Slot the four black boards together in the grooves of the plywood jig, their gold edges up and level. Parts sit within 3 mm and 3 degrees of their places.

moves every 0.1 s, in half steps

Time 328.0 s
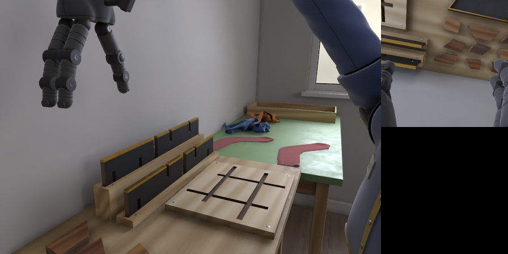C514 R456513378500600500466500406152t500408677i515590678m485590678e551423442

R501498497
B500500494
B500500479
B500500462
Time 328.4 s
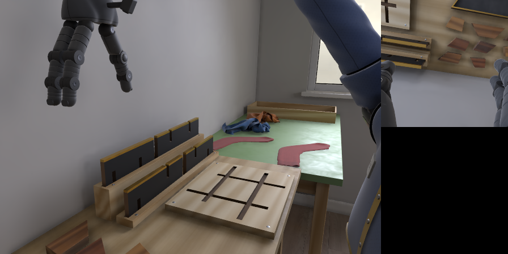C514 R456513385501600500462500408152t500408677i515590678m485590678e553423444

B500500452
B500500452
R503498497 B500500461
B500500478
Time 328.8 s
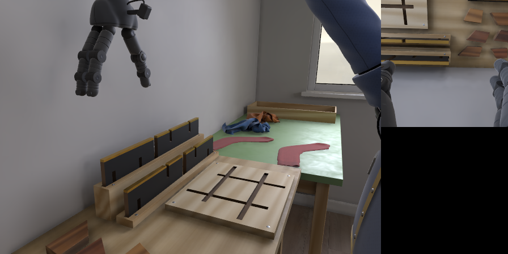C514 R460513407500600499450499413152t500408677i515590678m485590678e564423454

hold
hold
hold
hold
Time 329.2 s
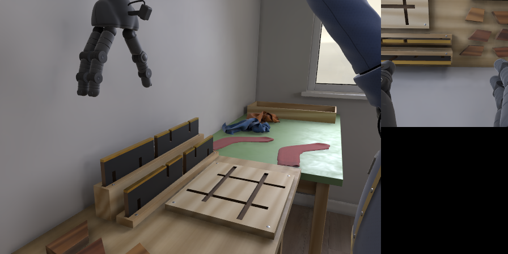C514 R460513408500600500450500413152t500408677i515590678m485590678e565423454

R510504516500508500500t500501500i500499500m500499500
R514512534499518501500t500510500i500490500m500490500
R519520551499526501500t500512500i500488500m500488500
R523522558499532501500t500511499i500489499m500489499e513514568
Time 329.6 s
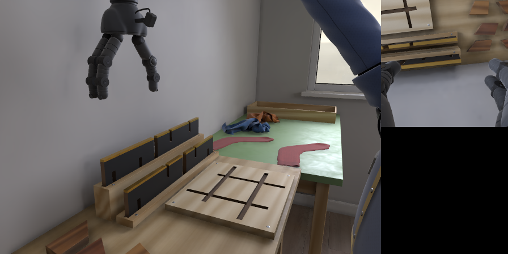C514 R463516415500600499440499420142t500417677i515581679m485581679e567425464

R525524563499534501500t500508499i500490499m500490499e527504560
R526522564499534501500t500507500i500489500m500489500e530502557
R526522561499532501500t500506500i500488500m500488500e523512561
R524524563499532501500t500506500i500488500m500488500
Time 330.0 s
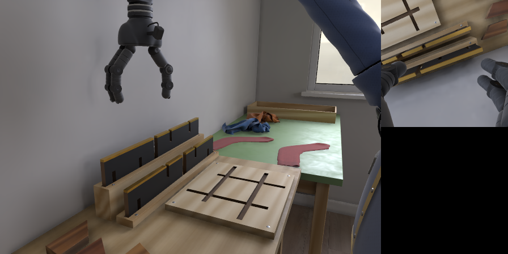C514 R469522431498600498420497441116t500427677i515566678m485566678e573426478

R524526565500534500500t500507500i500488500m500488500
R524524565501534501500t500508500i500488500m500488500
R524524563500534503500t500508500i500488500m500488500e523520561
R526522561500534503500t500509500i500488500m500488500
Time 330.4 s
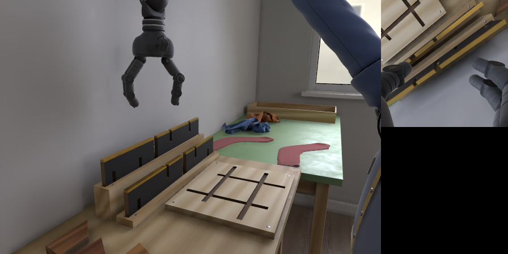C514 R474528446496600498407495464093t500436677i515552678m485552678e579431493

R526522561501534501500t500509500i500488500m500488500
R524524563500532500500t500510500i500488500m500488500
R523524564499532501500t500510500i500488500m500488500e526524553
R524524565501534501500t500510500i500488500m500488500e530522549
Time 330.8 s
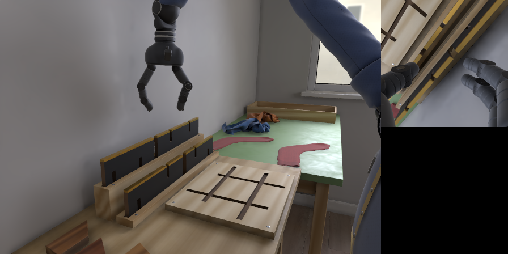C514 R479533459495600498401494486070t500447677i515540678m485540678e585436506

R524522563501534501500t500512500i500488500m500488500e528524546
R526524561501534501500t500512500i500488500m500488500e528526546
R524524563501534501500t500512500i500495500m500495500e528524546
R524524563501534501500t500512500i500495500m500495500e528524543
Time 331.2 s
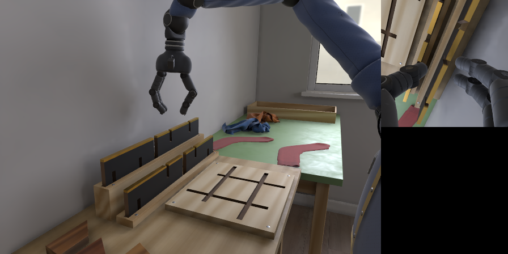C514 R485540476493600500401493515042t500462677i515527678m485527678e592441516

R524524563501532501500t500512500i500497500m500497500e528526540
R523524561501532501500t500503499e526526539
R522520554501530501500t500511496i500489497m500489497e522522534
R518520547501526501500t500503500i500499500m500499500e519522529
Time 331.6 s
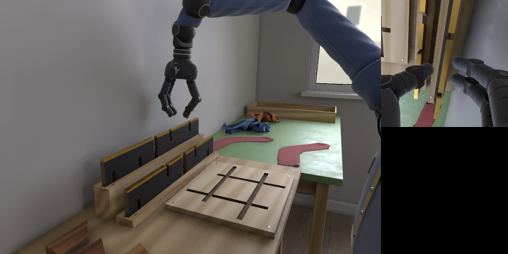C514 R490546489492600502408492538024t500473675i515520677m485520677e598445524

R514524531501518501500t500511498i500493498m500493498
R508524520503512500500t500498502i500505501m500505501
R504514507t500499501i500504501m500504501
hold
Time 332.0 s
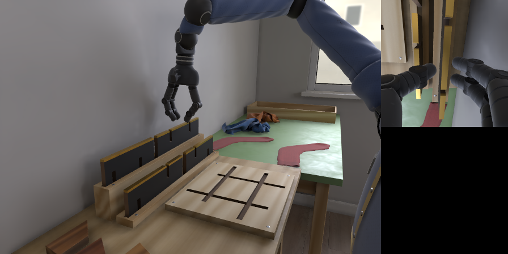C514 R491550493492600504411492545024t500475676i515521677m485521677e600449527

Rt500500501
hold
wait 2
R500496497
R501494496
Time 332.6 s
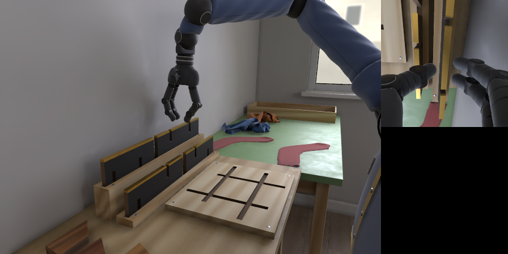C514 R491550493492600504411491545025t500475677i515523678m485523678e600449527

hold
hold
hold
R494512494
R490524490
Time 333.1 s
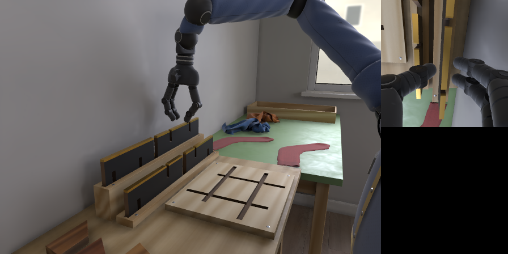C514 R491551493492600504411491545025t500475677i515523678m485523678e599449527

R492532491
R497532494t500504500i500496500m500496500
R500528497t500507498i500495499m500496499e496516513
R500522497t500504500i500497500m500497500e498512510
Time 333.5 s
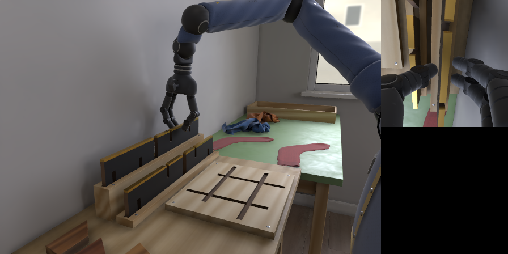C514 R490558492493600504411491545020t500478677i515521678m485521678e596452529

R501512496t500505500i500496500m500496500e500508508
Ri500496501
Rt500505500i500496500m500496500
Rt500505500i500495500m500495500
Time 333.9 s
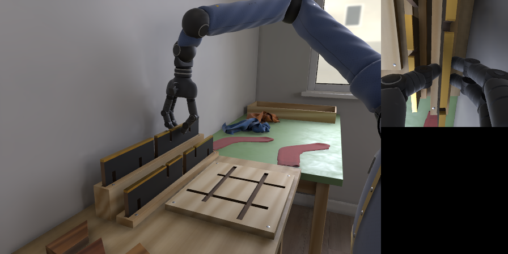C514 R490560492492600504411491545011t500483677i515517678m485517678e596453529

Rt500505500i500499500
Rt500505498i500496499m500497499
Rt500516492i500487494m500488495
Rt500526485i500478489m500479490
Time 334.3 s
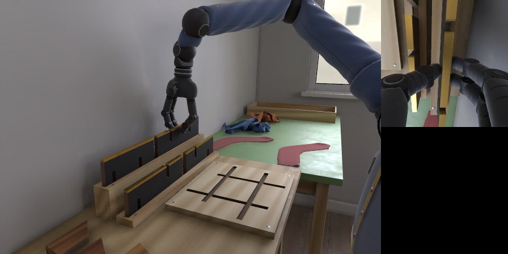C514 R490560492492600504411491545007t500486677i515516678m485516678e596453529

Rt500529483i500475488m500477489
R500490497m500476489
R500468497499500499500
R503446494497496497500
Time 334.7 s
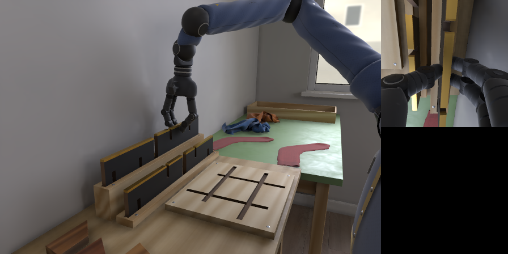C514 R490558492493600503411492545005t500487676i515515678m485515678e596452529

R516442482499478496500e513474482
R527454468500458494500e517472483
R533476460500446497500e519480490
R536496460500442497500e518490499
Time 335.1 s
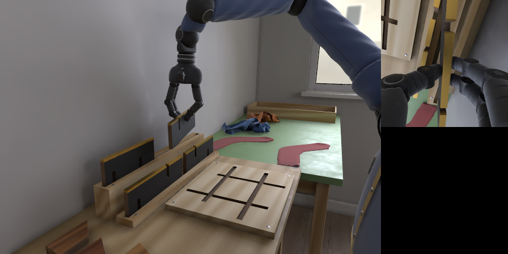C514 R494549486495600501402494519005t500487676i515515678m485515678e601446526

R536502460500440497500e518494502
R536502457499440499500e517494503
R539502457500440500500e518494502
R539502457501440499500e517494500
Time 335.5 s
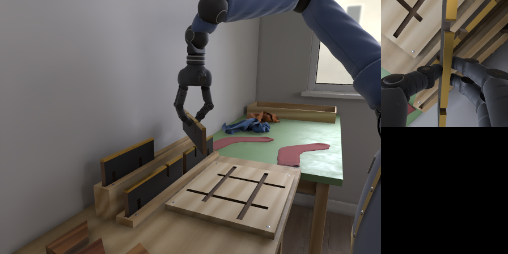C514 R502550479495600499402495479005t500487676i515515678m485515678e605444525

R537502458500442497500e513494499
R536504457500440497500e513494499
R537504458500440500500e513494499
R537502458500440500500e513494499
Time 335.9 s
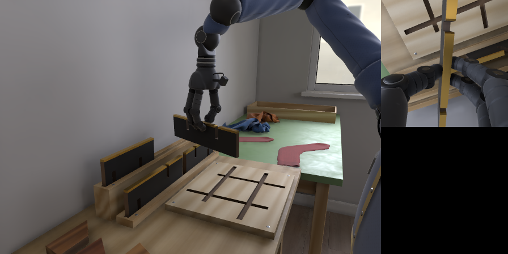C514 R510552470497600498422496437005t500487676i515515678m485515678e608442524

R537502458499440499500e510494499
R536504457500440497500e507494496
R536502457501442499500e507492493
R536502457500442500500e509492494
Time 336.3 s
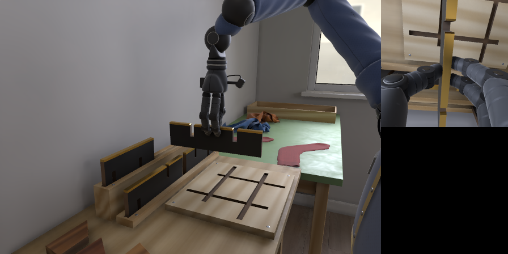C514 R519553459498600497464497407005t500487676i515515678m485515678e610439522

R537502458500440500500e507492496
R537502458501440499500e506492494
R537502458501440499500e504492493
R536502457499440499500e504492493
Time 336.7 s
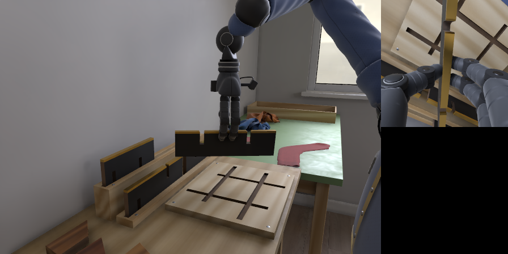C514 R527554451500600498510498400005t500487676i515515678m485515678e611436520

R536502457499440499500e504492493
R539504457500442500500e503494492
R539504457500442500500e502492490
R536504457500440500500e500492489
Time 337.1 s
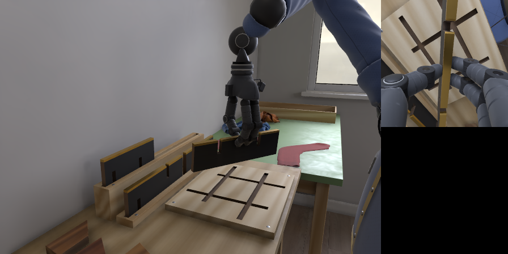C514 R535556441501600498553498415005t500487676i515515678m485515677e611433517

R537504458500440500500e499494490
R536506460500442500500e496496493
R530522465500450500500e485502496
R525540471500462500500e470510498
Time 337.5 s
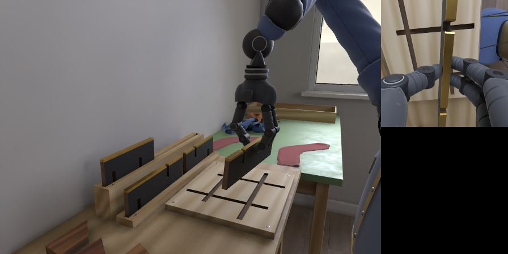C514 R543559433501600499584499445005t500487676i515515678m485515677e609431514

R514544480499478499500e469514502
R506536492499490499500
R501520496
R503504497
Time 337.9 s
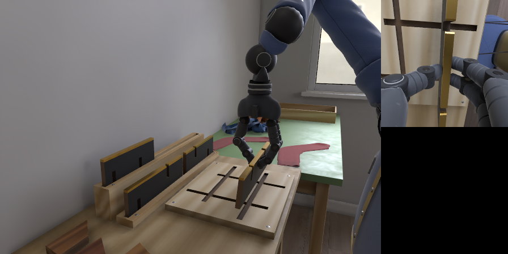C514 R545567431502600499589498455005t500487676i515515678m485515677e603433513

hold
hold
R499508501497500491500
R497518503493500484500
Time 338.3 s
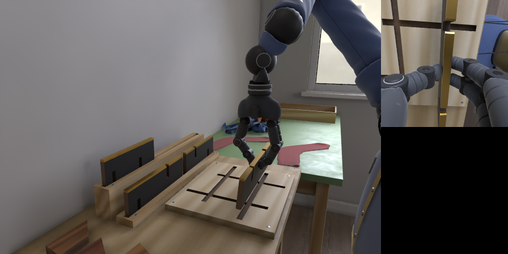C514 R545568431504600498589496455005t500487676i515515678m485515677e602435514

R497522503
R500520500500500497500
R503512497501500499500
R501506496t500527485i500476489m500476488
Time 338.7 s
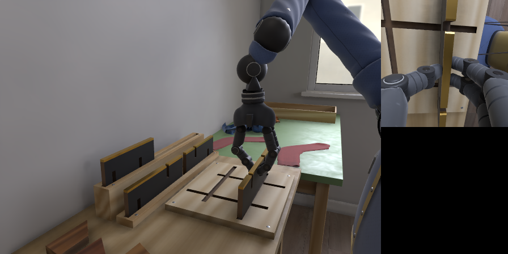C514 R545573432509599496589490455005t500487676i515515678m485515678e597438516

R501504496
R504502496
R500500494
R497500494
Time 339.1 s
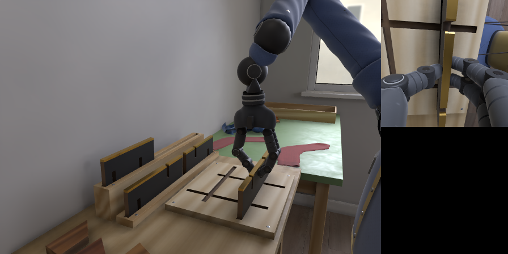C514 R545574431509599496589490455005t500487676i515515678m485515677e596439516

R497502494
R499502496
R501504499499500501500
R503506500497500503500e508510514
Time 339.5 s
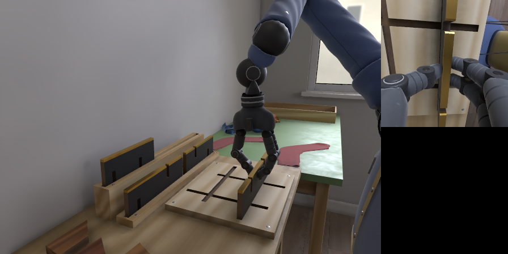C514 R545575431509599496589490455005t500487676i515515678m485515677e595440516

R501504501e508506511
Re506504506
hold
hold
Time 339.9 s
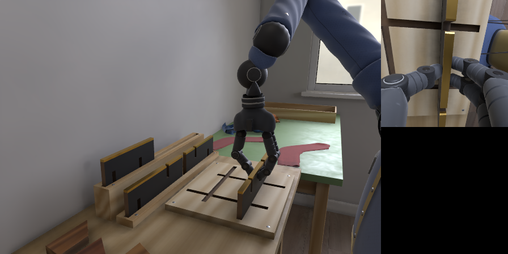C514 R545576432508600495589490455005t500487676i515515678m485515677e596440517

Rt500521490i500482493m500482492
Rt500507497i500494498m500494498
R501496499t500499500i500501500m500501500
Rt500498500i500502500m500502500
R500496497t500497500i500503500m500503500
R500492497t500497500i500504500m500504500
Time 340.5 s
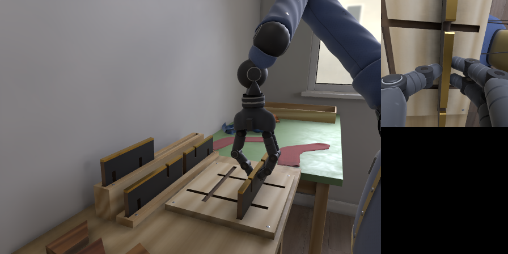C514 R545576432508600495589490455010t500484676i515517678m485517678e596440517

R501474496503500506500t500491500i500507500m500507500
R500454500506500509500i500505500m500505500
R493438515508500511500e558468491
R478436535508500514500e569472497
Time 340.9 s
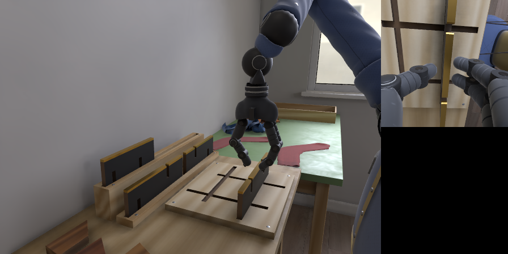C514 R544569433504600497589496455024t500476676i515523678m485523678e604435515

R465458559508500514500e555492514
R455484577507500510500e534512526
R449498583506500509500e522520529
R448498581507500510500e519520529
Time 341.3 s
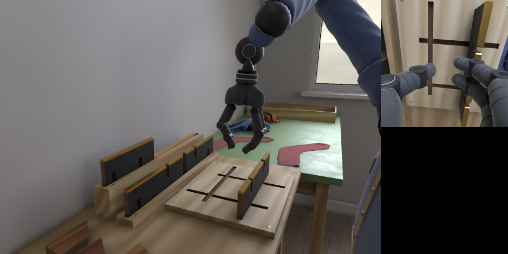C514 R536562447495600502589506455026t500475676i515524678m485524678e613436520

R451496581507500510500e518520527
R453498581507500510500e517522526
R452500583507500510500e515522524
R449500583507500510500e512522524
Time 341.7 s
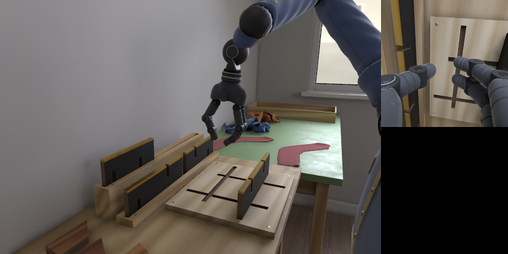C514 R523562468487599505588514455026t500475676i515524678m485524678e618440525

R451498581507500510500e510524524
R454498578507500510500e505540537
R458500569507500510500e499552545
R465504559506500509500e498544535
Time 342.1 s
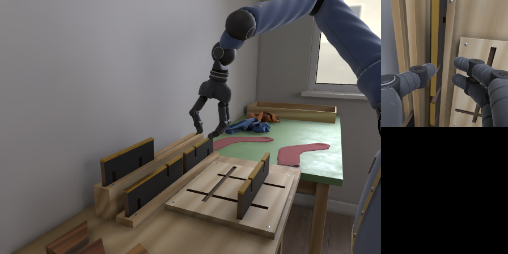C514 R513562486481598509587521456026t500475676i515524678m485524678e619448533

R475512538
R486516520504502504500
R491510508
hold
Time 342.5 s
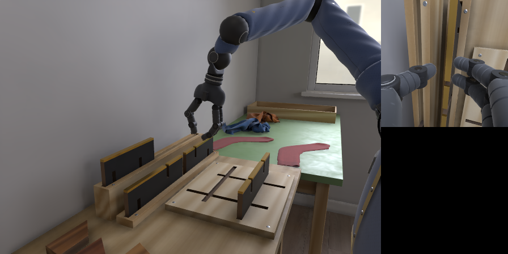C514 R508564492478597511586524456026t500475676i515524678m485524678e618451535

hold
hold
R503514500
R504530501
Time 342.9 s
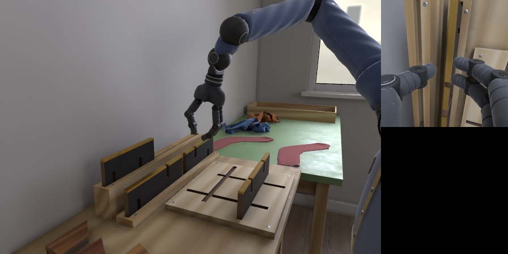C514 R509566493478597511586525456026t500475676i515524678m485524678e618452536

R503536500
R501532499500498500500t500503500i500496500m500496500
R501528496t500503499i500497499m500498499e491514508
R501524496t500511496i500491497m500492497e493512504
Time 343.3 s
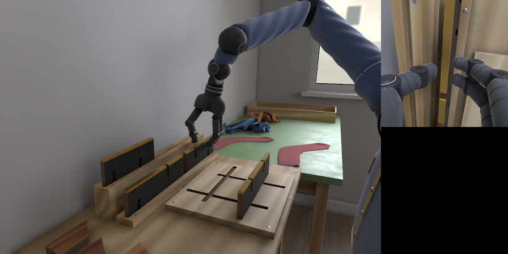C514 R509574493478597511587524456022t500477676i515521678m485521678e615455538

R501512496t500504500i500495500m500496500
Ri500498501m500498501
Rt500494503i500504502m500499502
Rm500497501
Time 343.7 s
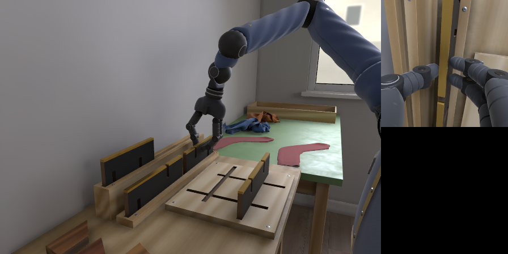C514 R509576493478597511587524456015t500480676i515518678m485518678e615456538

Rm500496500
Rt500499500m500495500
Rm500495500
Rm500495500
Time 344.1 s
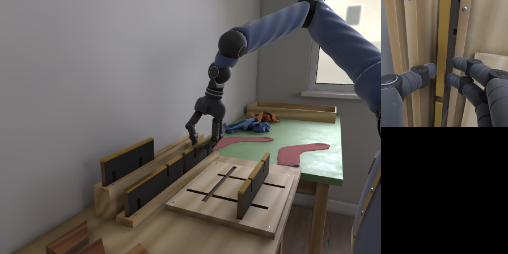C514 R509576493478597511587524456017t500477677i515521678m485513678e615456538

Rm500495500
Rt500503499i500497499m500498499
Rt500516494i500488496m500490495
Rt500527488i500480492m500482491
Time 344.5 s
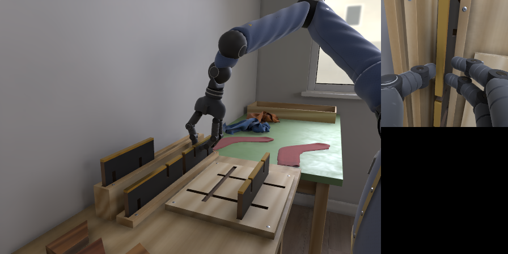C514 R509576493478597511587524456013t500479676i515517677m485511678e615456538

Rt500529485i500478490m500476487
R499492499t500526487i500484493m500474487
R499470499500502497500t500526487i500483493m500472487
R500442497497502494500
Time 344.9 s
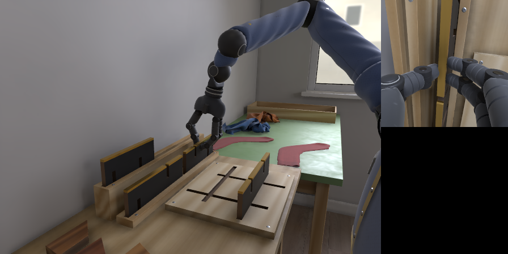C514 R509574493480597510587523456007t500483675i515512675m485512678e615455537

R500416494496504493500m500472486e517466480
R503404486496508490500i500481491e510456470
R508410459495522489500e494456462
R511428434493540490500e478460457
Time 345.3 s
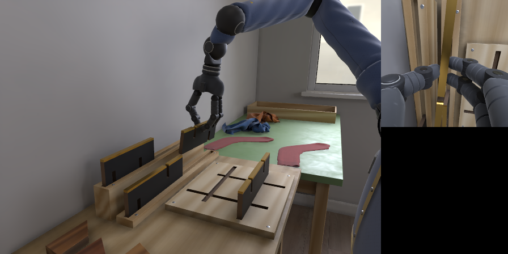C514 R510557491485599508586517451006t500484674i515513676m485512679e617446531

R514458417496552493500e465468461
R517484408496558496500e458476465
R519498404497558497500t500523489m500472485
R521500404497558497500
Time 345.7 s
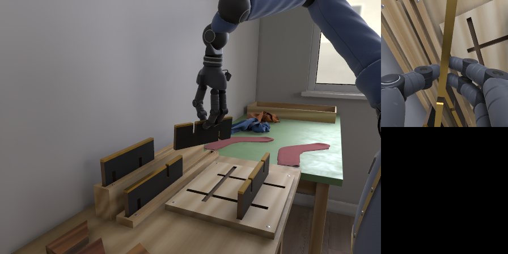C514 R514550470493599509556511418006t500484674i515513676m485512679e608439522

R520500403496560499500
R520502406496560499500e455492471
R520502406496558499500e457492470
R518500404494558500500e455496474
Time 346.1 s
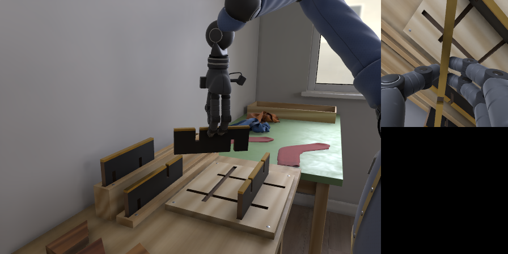C514 R517551453498600509520510403006t500484674i515513676m485512679e598437514

R520500406494558500500e455500477
R520500408494556500500e458502477
R517502417494552500500e462506481
R515500430494544500500
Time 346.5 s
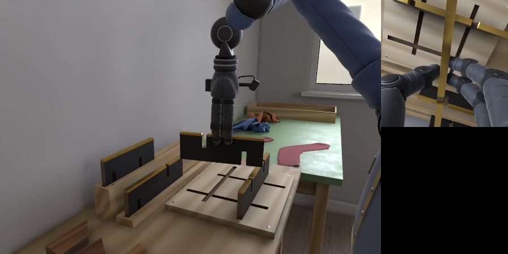C514 R522552431501600507473507404006t500484674i515513676m485512679e588435508

R512500444497534500500i500480490m500471484
R509498458497524500500
R505498476497514500500
hold
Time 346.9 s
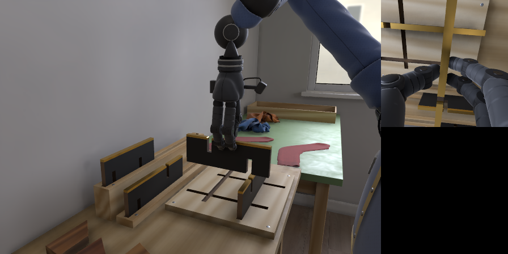C514 R524552422502600505455506411006t500484674i515513676m485512679e584436505

hold
hold
R501498496497496500500t500522490
R500500494496494501500
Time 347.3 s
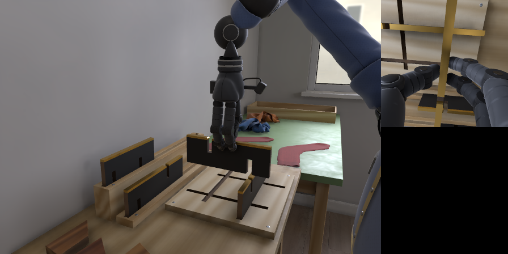C514 R524552422502600504456504411006t500484674i515513676m485512679e584437506

R501504496497494503500
R501508496499496501500
R500518497
R500526497500498500500e487514507
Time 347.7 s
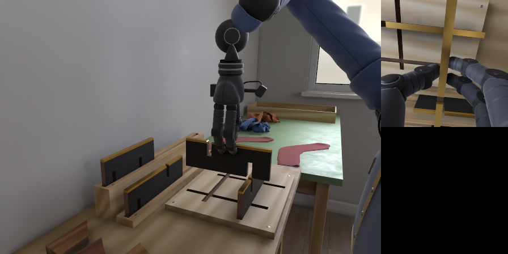C514 R524555422501600502458503409006t500484674i515513676m485511679e583439508

R500532497e486514505
R500534497e483518508
R501532499e481520510
R501528499e486516508
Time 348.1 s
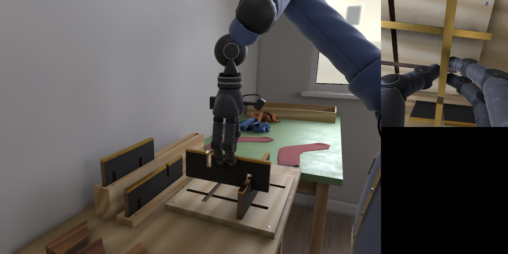C514 R524562422501600502459503409006t500484674i515513676m485511679e579442508

R501522496i500479489m500471483
R501516496
R500516497500500503500
R501518499501500504500
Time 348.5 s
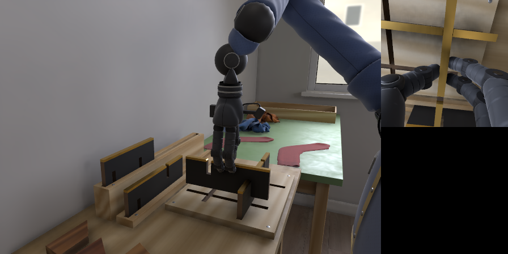C514 R524568422501600502459502409006t500484675i515513676m485511678e576444509

R501520499
R500520497501500501500t500521491m500471483
R500514497501500501500
R500506497
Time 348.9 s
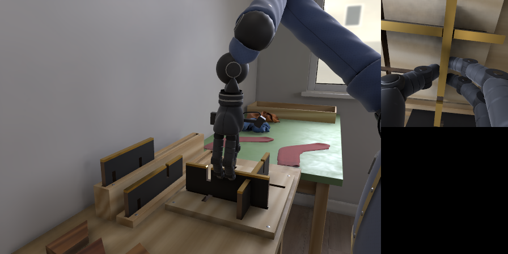C514 R524572422499600503459502409006t500483675i515513676m485511678e573446509

R501502496
R500502494
R503502494
R504502496
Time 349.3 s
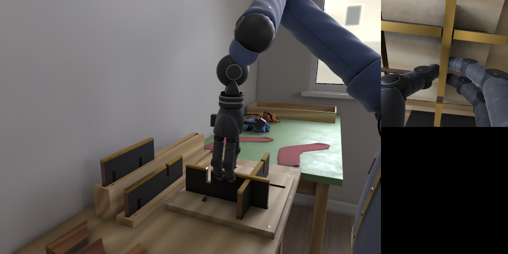C514 R524573421499600503459503409006t500483675i515512676m485511678e572447509

R506502497
R503502497
R499504499499500499500
R496508501499500496500
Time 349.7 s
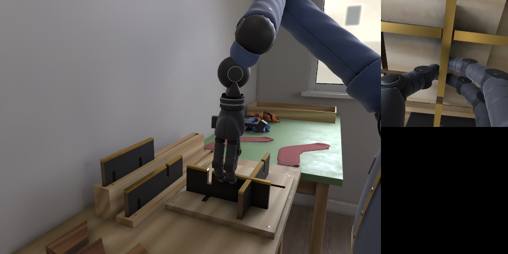C514 R524575421499600503459502409006t500483675i515512676m485511678e572448509

hold
hold
R501500499500500500500
hold
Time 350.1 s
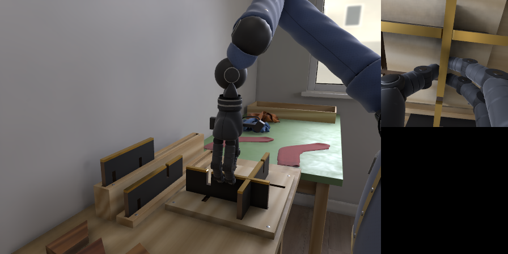C514 R524575421501600502459502409006t500483675i515512676m485510678e571449509

R500502497t500517494i500485493m500478489
R500500497t500506498i500495498m500492497
Rt500499500i500501500m500501500e504498501
R501498499t500498500i500502500m500502500
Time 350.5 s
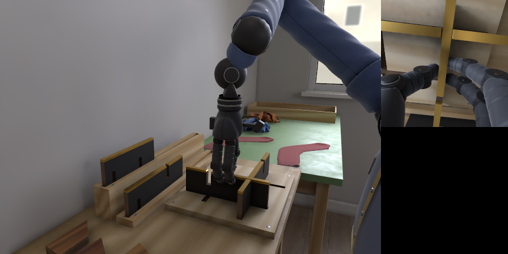C514 R524575421501600502459502409008t500481676i515513676m485511678e572448509

Rt500497500i500503500m500503500
R501496499t500497500i500504500m500504500
R500490497t500494500i500507501m500512500
R501470496499500501500t500496501i500507502m500510500
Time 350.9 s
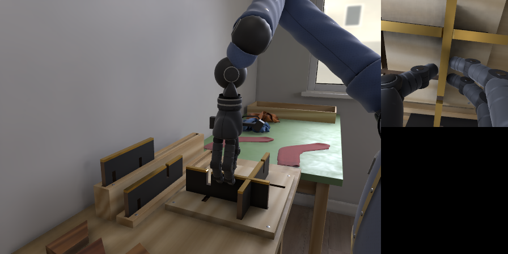C514 R524575422501600502459502409015t500478676i515516676m485515678e572448509

R499448499499496501500t500498501m500507500
R482436501500482500500i500503501e531470495
R463440502503464497500
R449464505507452499500
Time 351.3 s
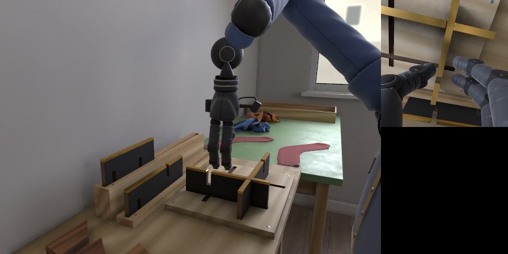C514 R521564422500600502468502405025t500475677i515522678m485523678e578442507

R440488508510444499500i500501500
R438498507511442500500e475482454
R438500507510442502500e480480453
R440498508511440503500
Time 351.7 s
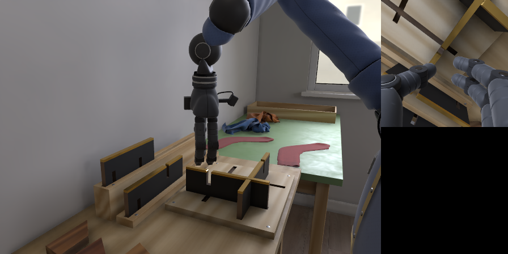C514 R506561425499600508515508402025t500475677i515523678m485523678e573437498

R442498509510440504500
R439500509511442506500
R439500509510442507500e490492476
R440500508508442509500e496494484
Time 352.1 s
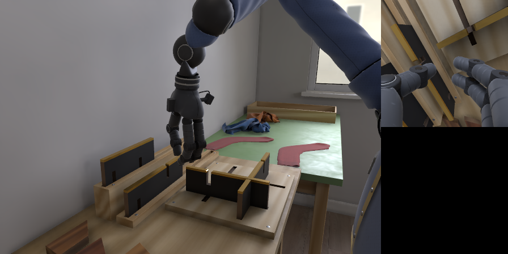C514 R494561427493599513552515416025t500475677i515523678m485523678e570435491

R442498509508442509500e497498494
R448500509506448509500e497504503
R456504506504456507500
R469512505504468507500
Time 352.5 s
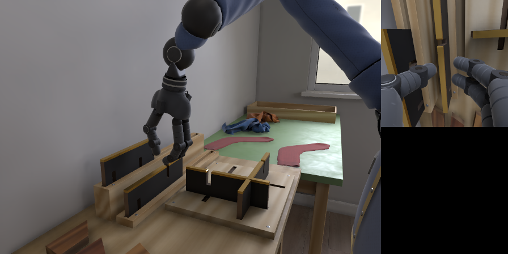C514 R480562430482598512582522448025t500475677i515523678m485523678e569435490

R479516501503480506500
R490512498500490503500
hold
hold
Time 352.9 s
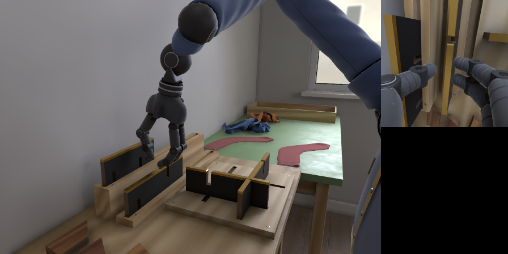C514 R477565430479597511587524456025t500475677i515523678m485523678e568437491

hold
R503512497
R504528499
R501536499
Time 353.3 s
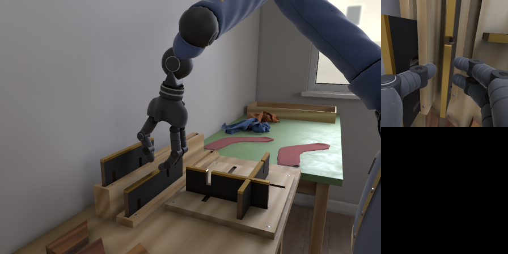C514 R478568430479597511587524456025t500475677i515523678m485523678e566439492

R500534497501500501500t500504500i500496500m500496500e483516503
R501528496t500504499i500498500m500497500e484512501
R503522497t500513495i500491497m500491497e487512504
R503512497t500504499i500498499m500497499
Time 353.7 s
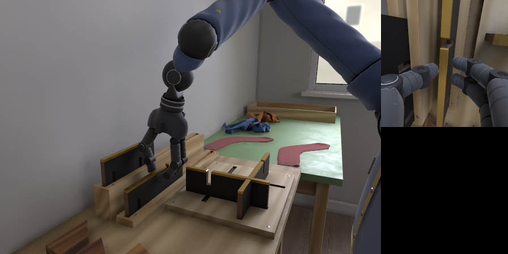C514 R478575430478597511586524456017t500481675i515520677m485519678e563441492

R500504497t500509497i500493498m500493498
R500498497t500507498i500495499m500494498
Rt500514494i500489496m500489496
Rt500522489i500483493m500482493
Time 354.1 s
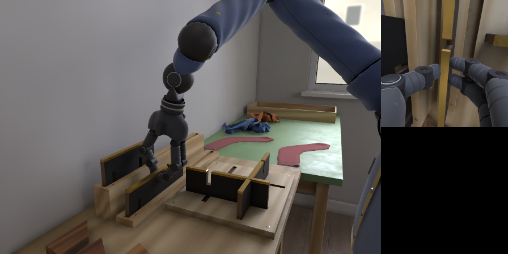C514 R478576430478597511586524456009t500485674i515517676m485516676e563441492

R500484497499500499500t500523488i500481492m500481492
R500462497499500496500t500524488i500480492m500479492
R501436499497500494500m500479491
R503418500496500493500i500479491m500478491e535472499
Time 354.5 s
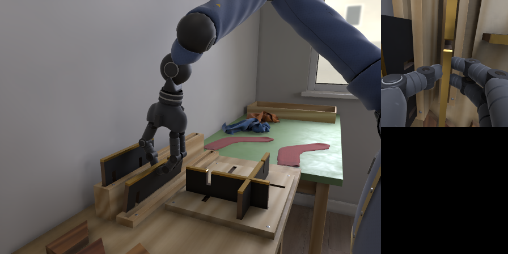C514 R478568430481598509587521456006t500488674i515517677m485516677e566439492

R515410504496500490500i500478490e544468502
R537416512495500489500e552472514
R558438522495500489500e560480528
R577468531497500491500e563490542
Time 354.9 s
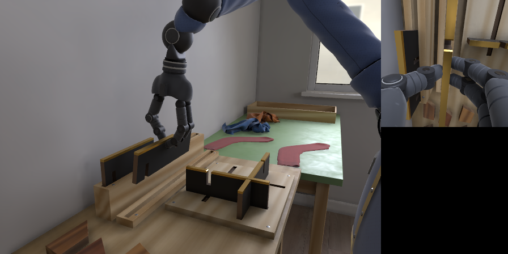C514 R483553433487599506588514455006t500488674i515516677m485516677e578432495

R586490534499500493500e563498550
R590500535497500494500e564502552
R590502533497500494500
R589502531
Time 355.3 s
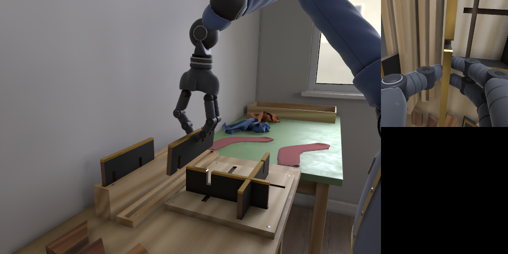C514 R505551441491600503589509455006t500488674i515516677m485516677e594432507

R579502530500500494500
R569502525500500494500e553506535
R556502521500500494500e543506528
R544500516e534506523
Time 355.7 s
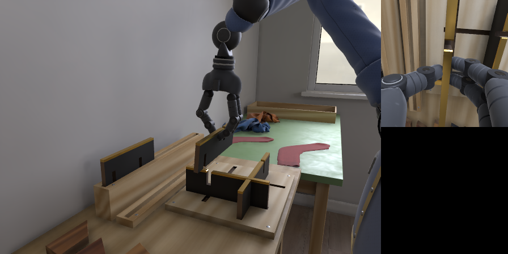C514 R520552448494600503589507455006t500488674i515516677m485516677e606434515

R527500507500500497500e522506515
R511498500e510504507
Re501502504
R500496497t500521489i500477490m500477489
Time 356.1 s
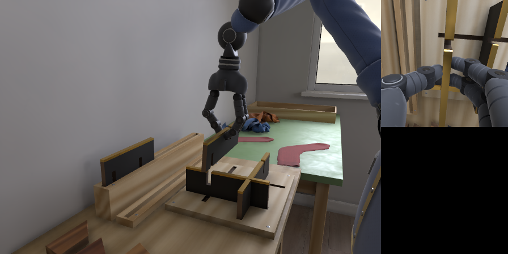C514 R523552449495600502589506455006t500488674i515516677m485516677e609434516

hold
hold
R499498499497500497500
R497500500496500493500
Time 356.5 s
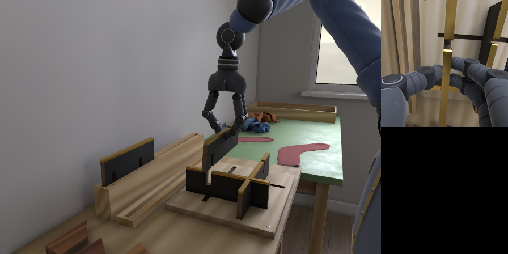C514 R523552449497600501589504455006t500488674i515516677m485516677e608434517

R496504501496500493500
R497508500496500496500
R500516500
R501526499
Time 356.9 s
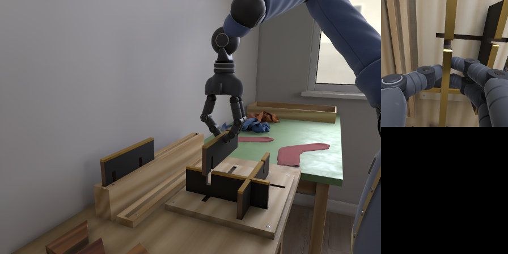C514 R523556450500600499589500455006t500488674i515516677m485516677e606437518

R501532499e484514507
R501534499e484514507
R501532499e484516510
R500528497
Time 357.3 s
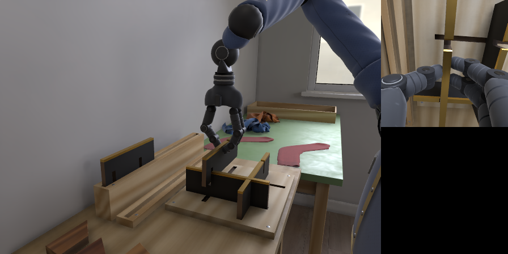C514 R523564450500600499589500455006t500488674i515516677m485516677e602439520

R500520497
R500516497
R501516496501500499500
R501518496503500497500
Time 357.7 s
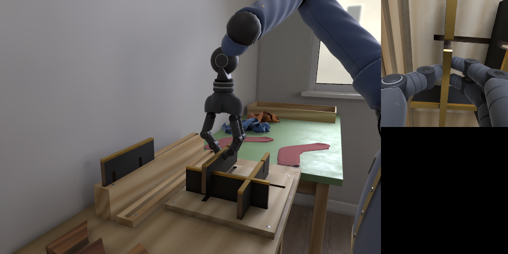C514 R523568450500600499589499455006t500488674i515516677m485516677e599442520

R500518497
R500518497503500500500
R500514497
R503508497
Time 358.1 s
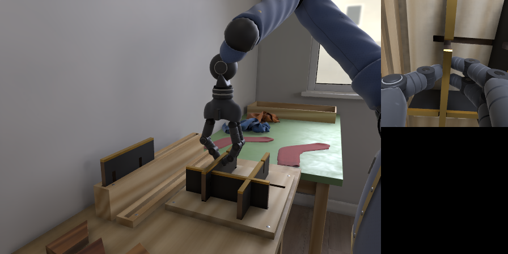C514 R523573450501600501589500455006t500488674i515516677m485516677e595443520

R503502497
R504500496
R500500494
R496502493
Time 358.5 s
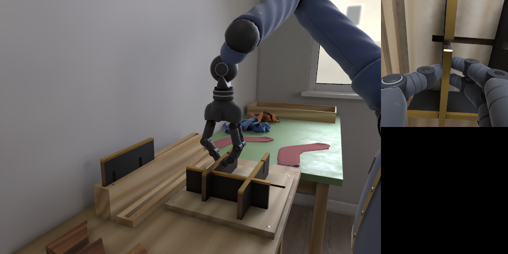C514 R523573449501600501589500455005t500488674i515516677m485516677e595444520

R497502494t500520490i500477489
R499502496e500502500
R501504499499500501500e506506509
R501506501497500503500e510512519
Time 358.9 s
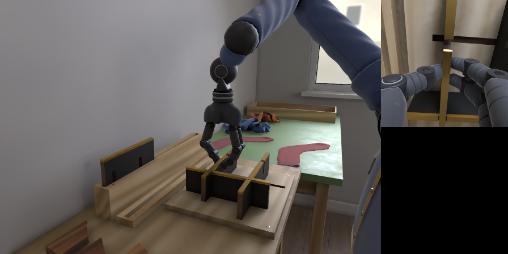C514 R523575449500600500589500455006t500488674i515516677m485516677e594444520

R501504501e507512516
Re504508510
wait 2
Rt500510495i500488495m500488495
R501500499t500499500i500499500m500499500
R501498499t500499500i500501500m500501500
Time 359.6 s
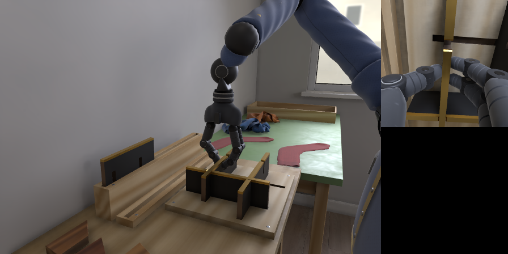C514 R523575449500600499589500455006t500487674i515516677m485516677e595445521

Rt500498500i500503500m500503500
R500498497t500497500i500504500m500504500
R500492497t500497500i500504500m500504500
R500470497t500497500i500502500
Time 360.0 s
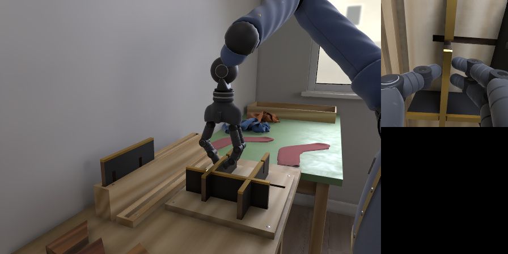C514 R523574450500600499589500455015t500483674i515521677m485521678e595445521

R500448497t500495501i500502500m500502500e528476492
R494426494t500494502e533466482
R483414488t500495502m500501500e526464475
R454430481503500500500t500496502i500501501
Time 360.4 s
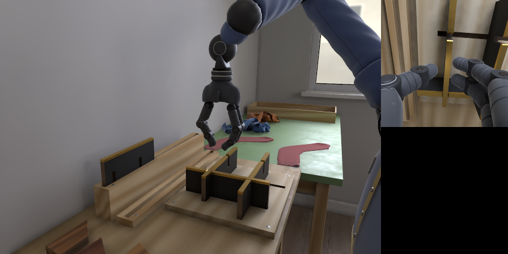C514 R520558448499600500589501455023t500477676i515522677m485522678e602438517

R424454473503500503500t500498501i500501501
R407474467m500501500
R404482467503500503500t500499500e433492448
R404484467e434494447
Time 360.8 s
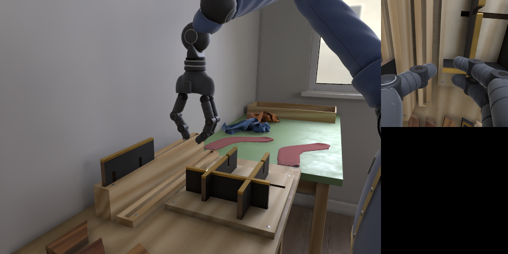C514 R499552442498600501589502455025t500475677i515523678m485523678e589434506

R406482466503500506500e436498448
R406484466503500506500e437500450
R406486466503500506500e437502447
R406486469503500506500e440506447
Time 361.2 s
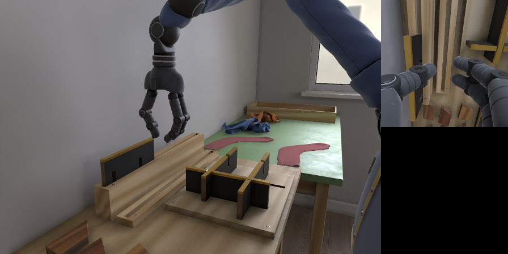C514 R478549435496600503589505455026t500475677i515523678m485523678e574433493

R409484469503500506500e444508445
R418488470503500506500e450508451
R431492475e455510460
R451504481501500504500e466512474
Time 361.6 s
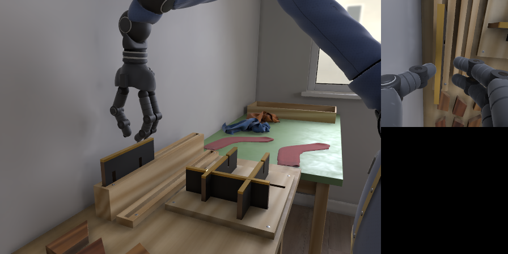C514 R461547430494600504589507455026t500475677i515523678m485523678e563435481

R469512488
R486508494
R497502497500500503500
hold
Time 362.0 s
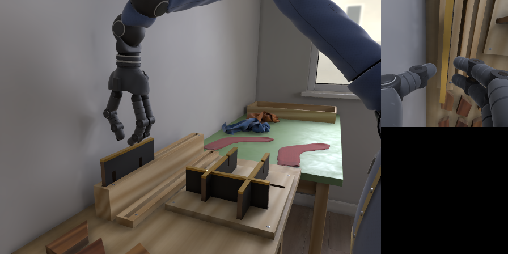C514 R458549429492600504589509455026t500475677i515523678m485523678e560436479

hold
R500514497
R500528497
R500534497
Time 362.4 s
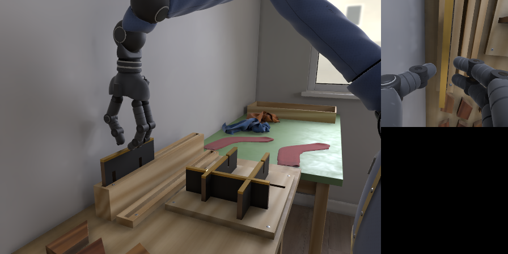C514 R458554429492600504589509455026t500475677i515523678m485523678e559438480

R500534497t500504500i500496500m500497500
R500530497t500504499i500497499m500498500
R500524497t500511496i500491497m500492498
R501512499t500505500i500495500m500496500
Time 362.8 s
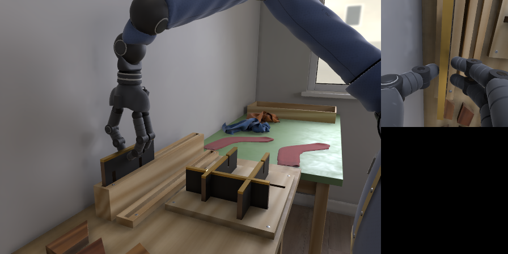C514 R458560429492600504589509455013t500482675i515518677m485519677e556441482

Rt500502501m500497501
Rt500495502i500503501m500498501
Rm500496501
Rm500495500
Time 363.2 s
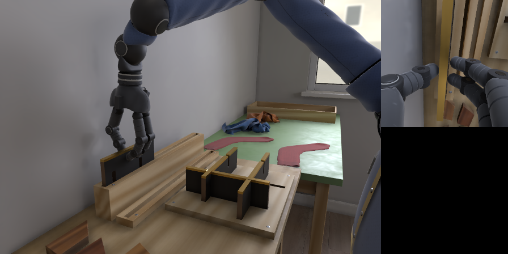C514 R458560429492600504589509455016t500479676i515519678m485516678e556441482

Ri500502500m500495500
Rm500494500
R501498496m500495500
Rt500501500m500499500
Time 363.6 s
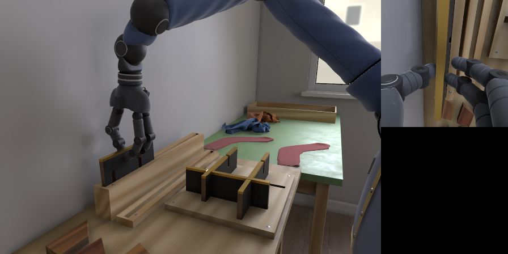C514 R458560429492600504589509455015t500478677i515520678m485511679e556441482

Rt500513495i500491497m500491496
Rt500524489i500482493m500483491
R500494497t500530485i500477491m500476488
R500470497500500497500t500526487i500484493m500474487
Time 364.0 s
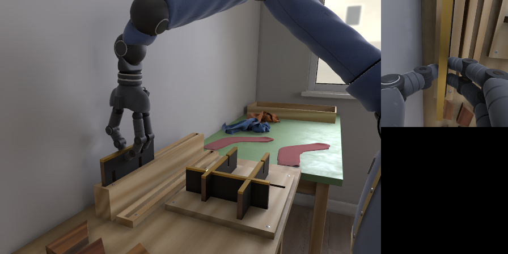C514 R458560429493600504589508455006t500483675i515512675m485511678e556441482

R506448500499504496500t500526487m500473487e513480487
R531444506497518497500i500484493m500473486e530476505
R561452514496532496500
R583472522497544497500
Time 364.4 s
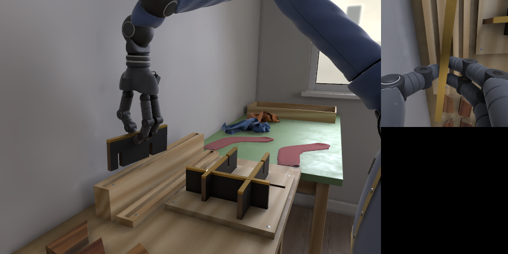C514 R464550431495600502583505444006t500483675i515512676m485511678e563437485

R594494523500550497500
R599504524500552497500
R599504521500552497500e551508564
R600504523497554497500e554508562
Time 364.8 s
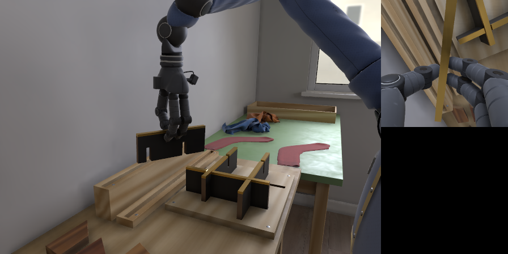C514 R488550437497600503551504414006t500484675i515513676m485511678e575437499

R600504523497554497500e557510562
R599504524500552497500
R600504526500552497500
R600504523499554499500
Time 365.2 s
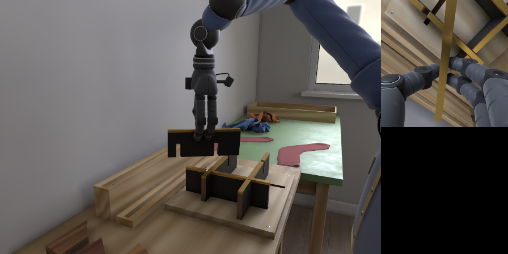C514 R510551443498600503513503401006t500484675i515513676m485511678e589439512

R601504524497554497500e567518555
R599504524497552497500e570516549
R596502521500550497500e569518548
R585502518500544497500e563518542
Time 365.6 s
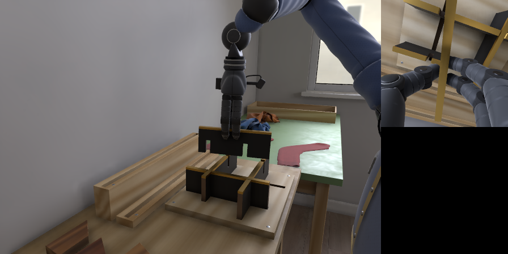C514 R529552448499600503479502402006t500484675i515513676m485511678e604443524

R570502515499538499500e557516536
R556502512499530499500e546514528
R541500508500522497500e534512520
R521498502500512497500e517508512
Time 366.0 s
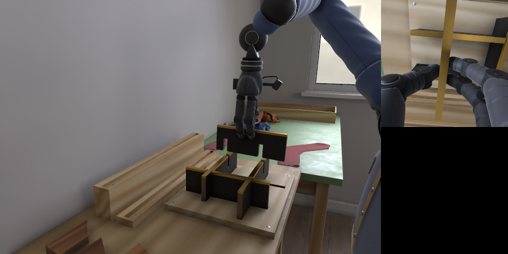C514 R542553452500600502455502411006t500484675i515513676m485511678e615445530

R507498499e506504506
hold
hold
R501498496499498499500
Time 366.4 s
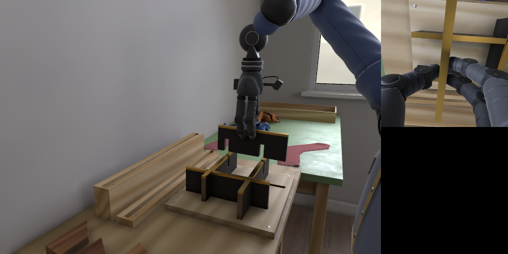C514 R543553452501600502455502411006t500484675i515513676m485511678e615445530

R502502493499494499500
R502504493499494499500t500525488i500482492
R502506493499496499500
R501516496
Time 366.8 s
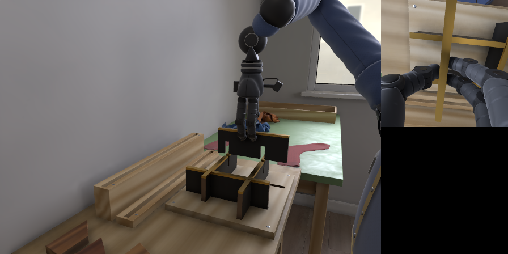C514 R543555451502600500458501409006t500484675i515512676m485511678e614446530

R500528497
R500532497
R501534496e490518513
R501532496e490518513
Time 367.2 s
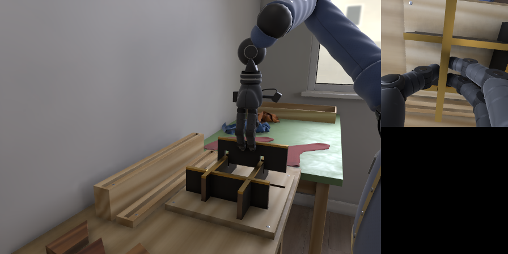C514 R543562451502600500458501409006t500484675i515512676m485511678e610450532

R500526497e490516513
R500520497e493514510
R501518499e496514510
R501518499499500499500e494516511
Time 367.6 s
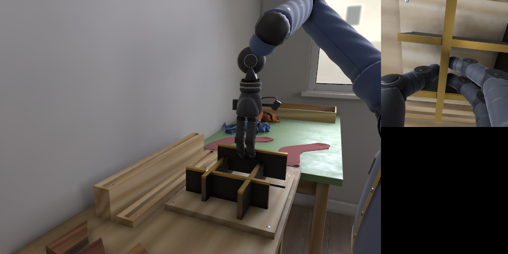C514 R543568451502600500458501409006t500484675i515513676m485511678e607452533

R500518497497500497500t500524488i500482491m500473485e491516511
R501518499
R501518499499498499500
R501514499
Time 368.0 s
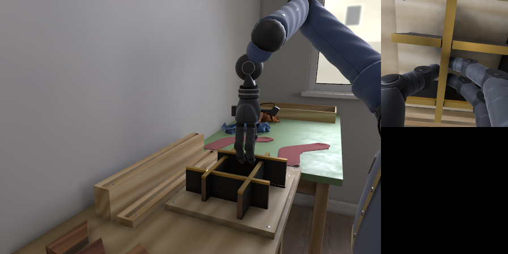C514 R543573451504600499459500409006t500484675i515513676m485511678e605455534

R500508497
R500504494
R500502494
R499500499
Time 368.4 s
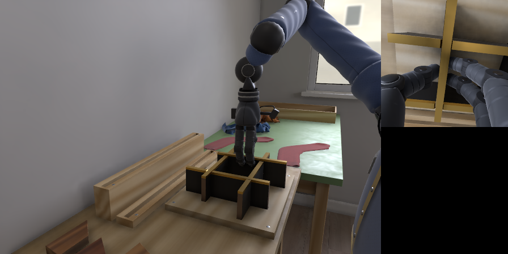C514 R543574451504600499459500409006t500483675i515512676m485511678e604456535

R497502500
R497502500
R500502500
R503504497503502503500
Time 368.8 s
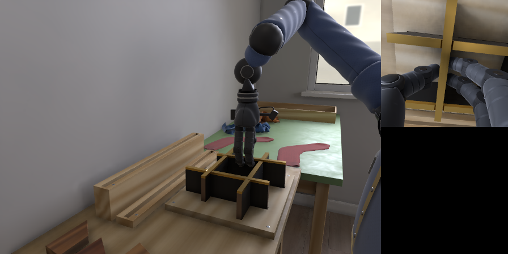C514 R542575451503600499459500409005t500483675i515512676m485511678e603457535

R504506496
R504504496501500504500
hold
R503502497500500500500t500524489i500482491m500473485
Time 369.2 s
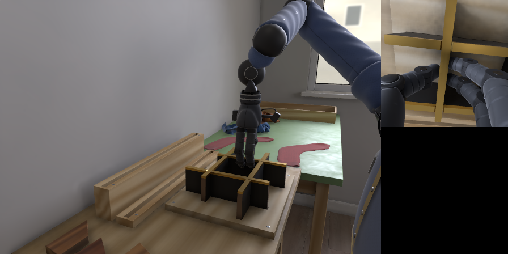C514 R543576451501600500458500409005t500484675i515512675m485511678e603457535

hold
Rt500518493i500486494m500479490
Rt500506498i500495498m500493497
R501500499t500499500i500501500m500501500
Rt500498500i500502500m500502500
R501498499t500497500i500503500m500503500
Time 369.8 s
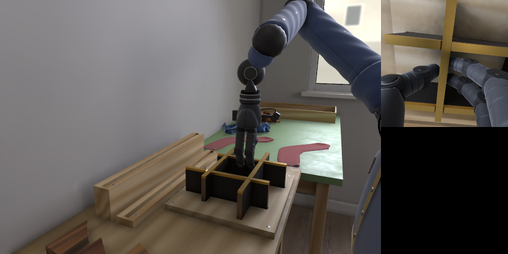C514 R543576451501600500459500409010t500481675i515514676m485513678e603457535

Rt500496500i500504500m500504500
R500490497t500494500i500507501m500511499
R501468496t500496501i500506502
R501444496t500497501i500506502m500508500e537476495
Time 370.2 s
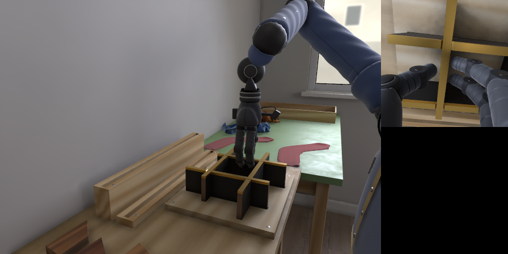C514 R543573451502600500458500409022t500476675i515520677m485521678e605455535

R500418497t500492501i500510501m500509500e551464489
R501402496e555460485
R501404496500500500500m500505500e550464485
R500416497e540470486
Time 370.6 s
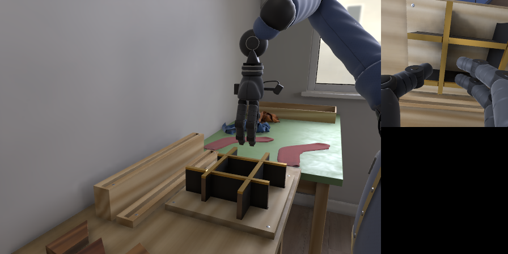C514 R543557451501600499458500409037t500469676i515529678m485529678e616447531

R499434499e528478489
R500452497e519486490
R500474497
hold
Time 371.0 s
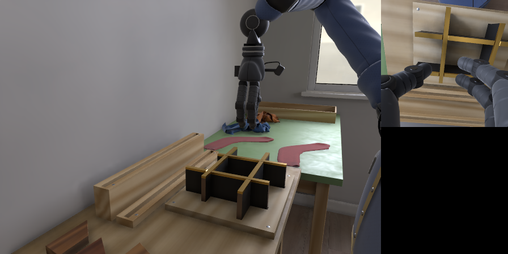C514 R543544451501600499458500409039t500468676i515530678m485530678e620443529

hold
hold
hold
hold
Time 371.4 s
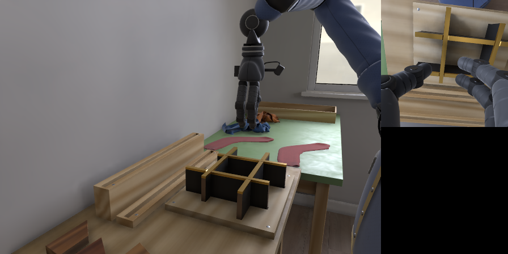C514 R543544451501600499458500409039t500468676i515530678m485530678e620442528

hold
hold
hold
hold
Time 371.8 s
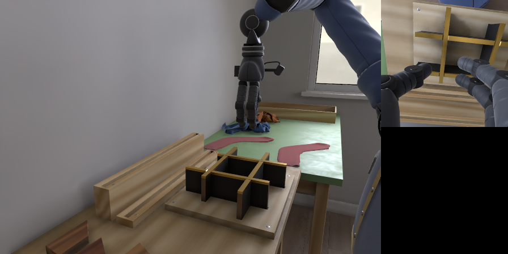C514 R543544451501600499458500409039t500468676i515530678m485530678e620442528

hold
hold
hold
hold
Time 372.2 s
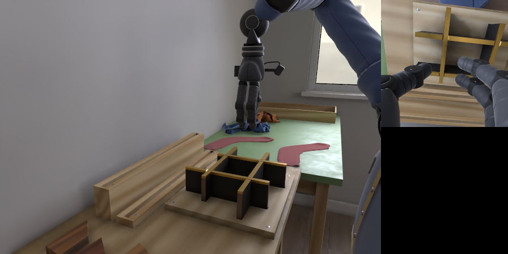C514 R543544451501600499458500409039t500468676i515530678m485530678e620442528

done
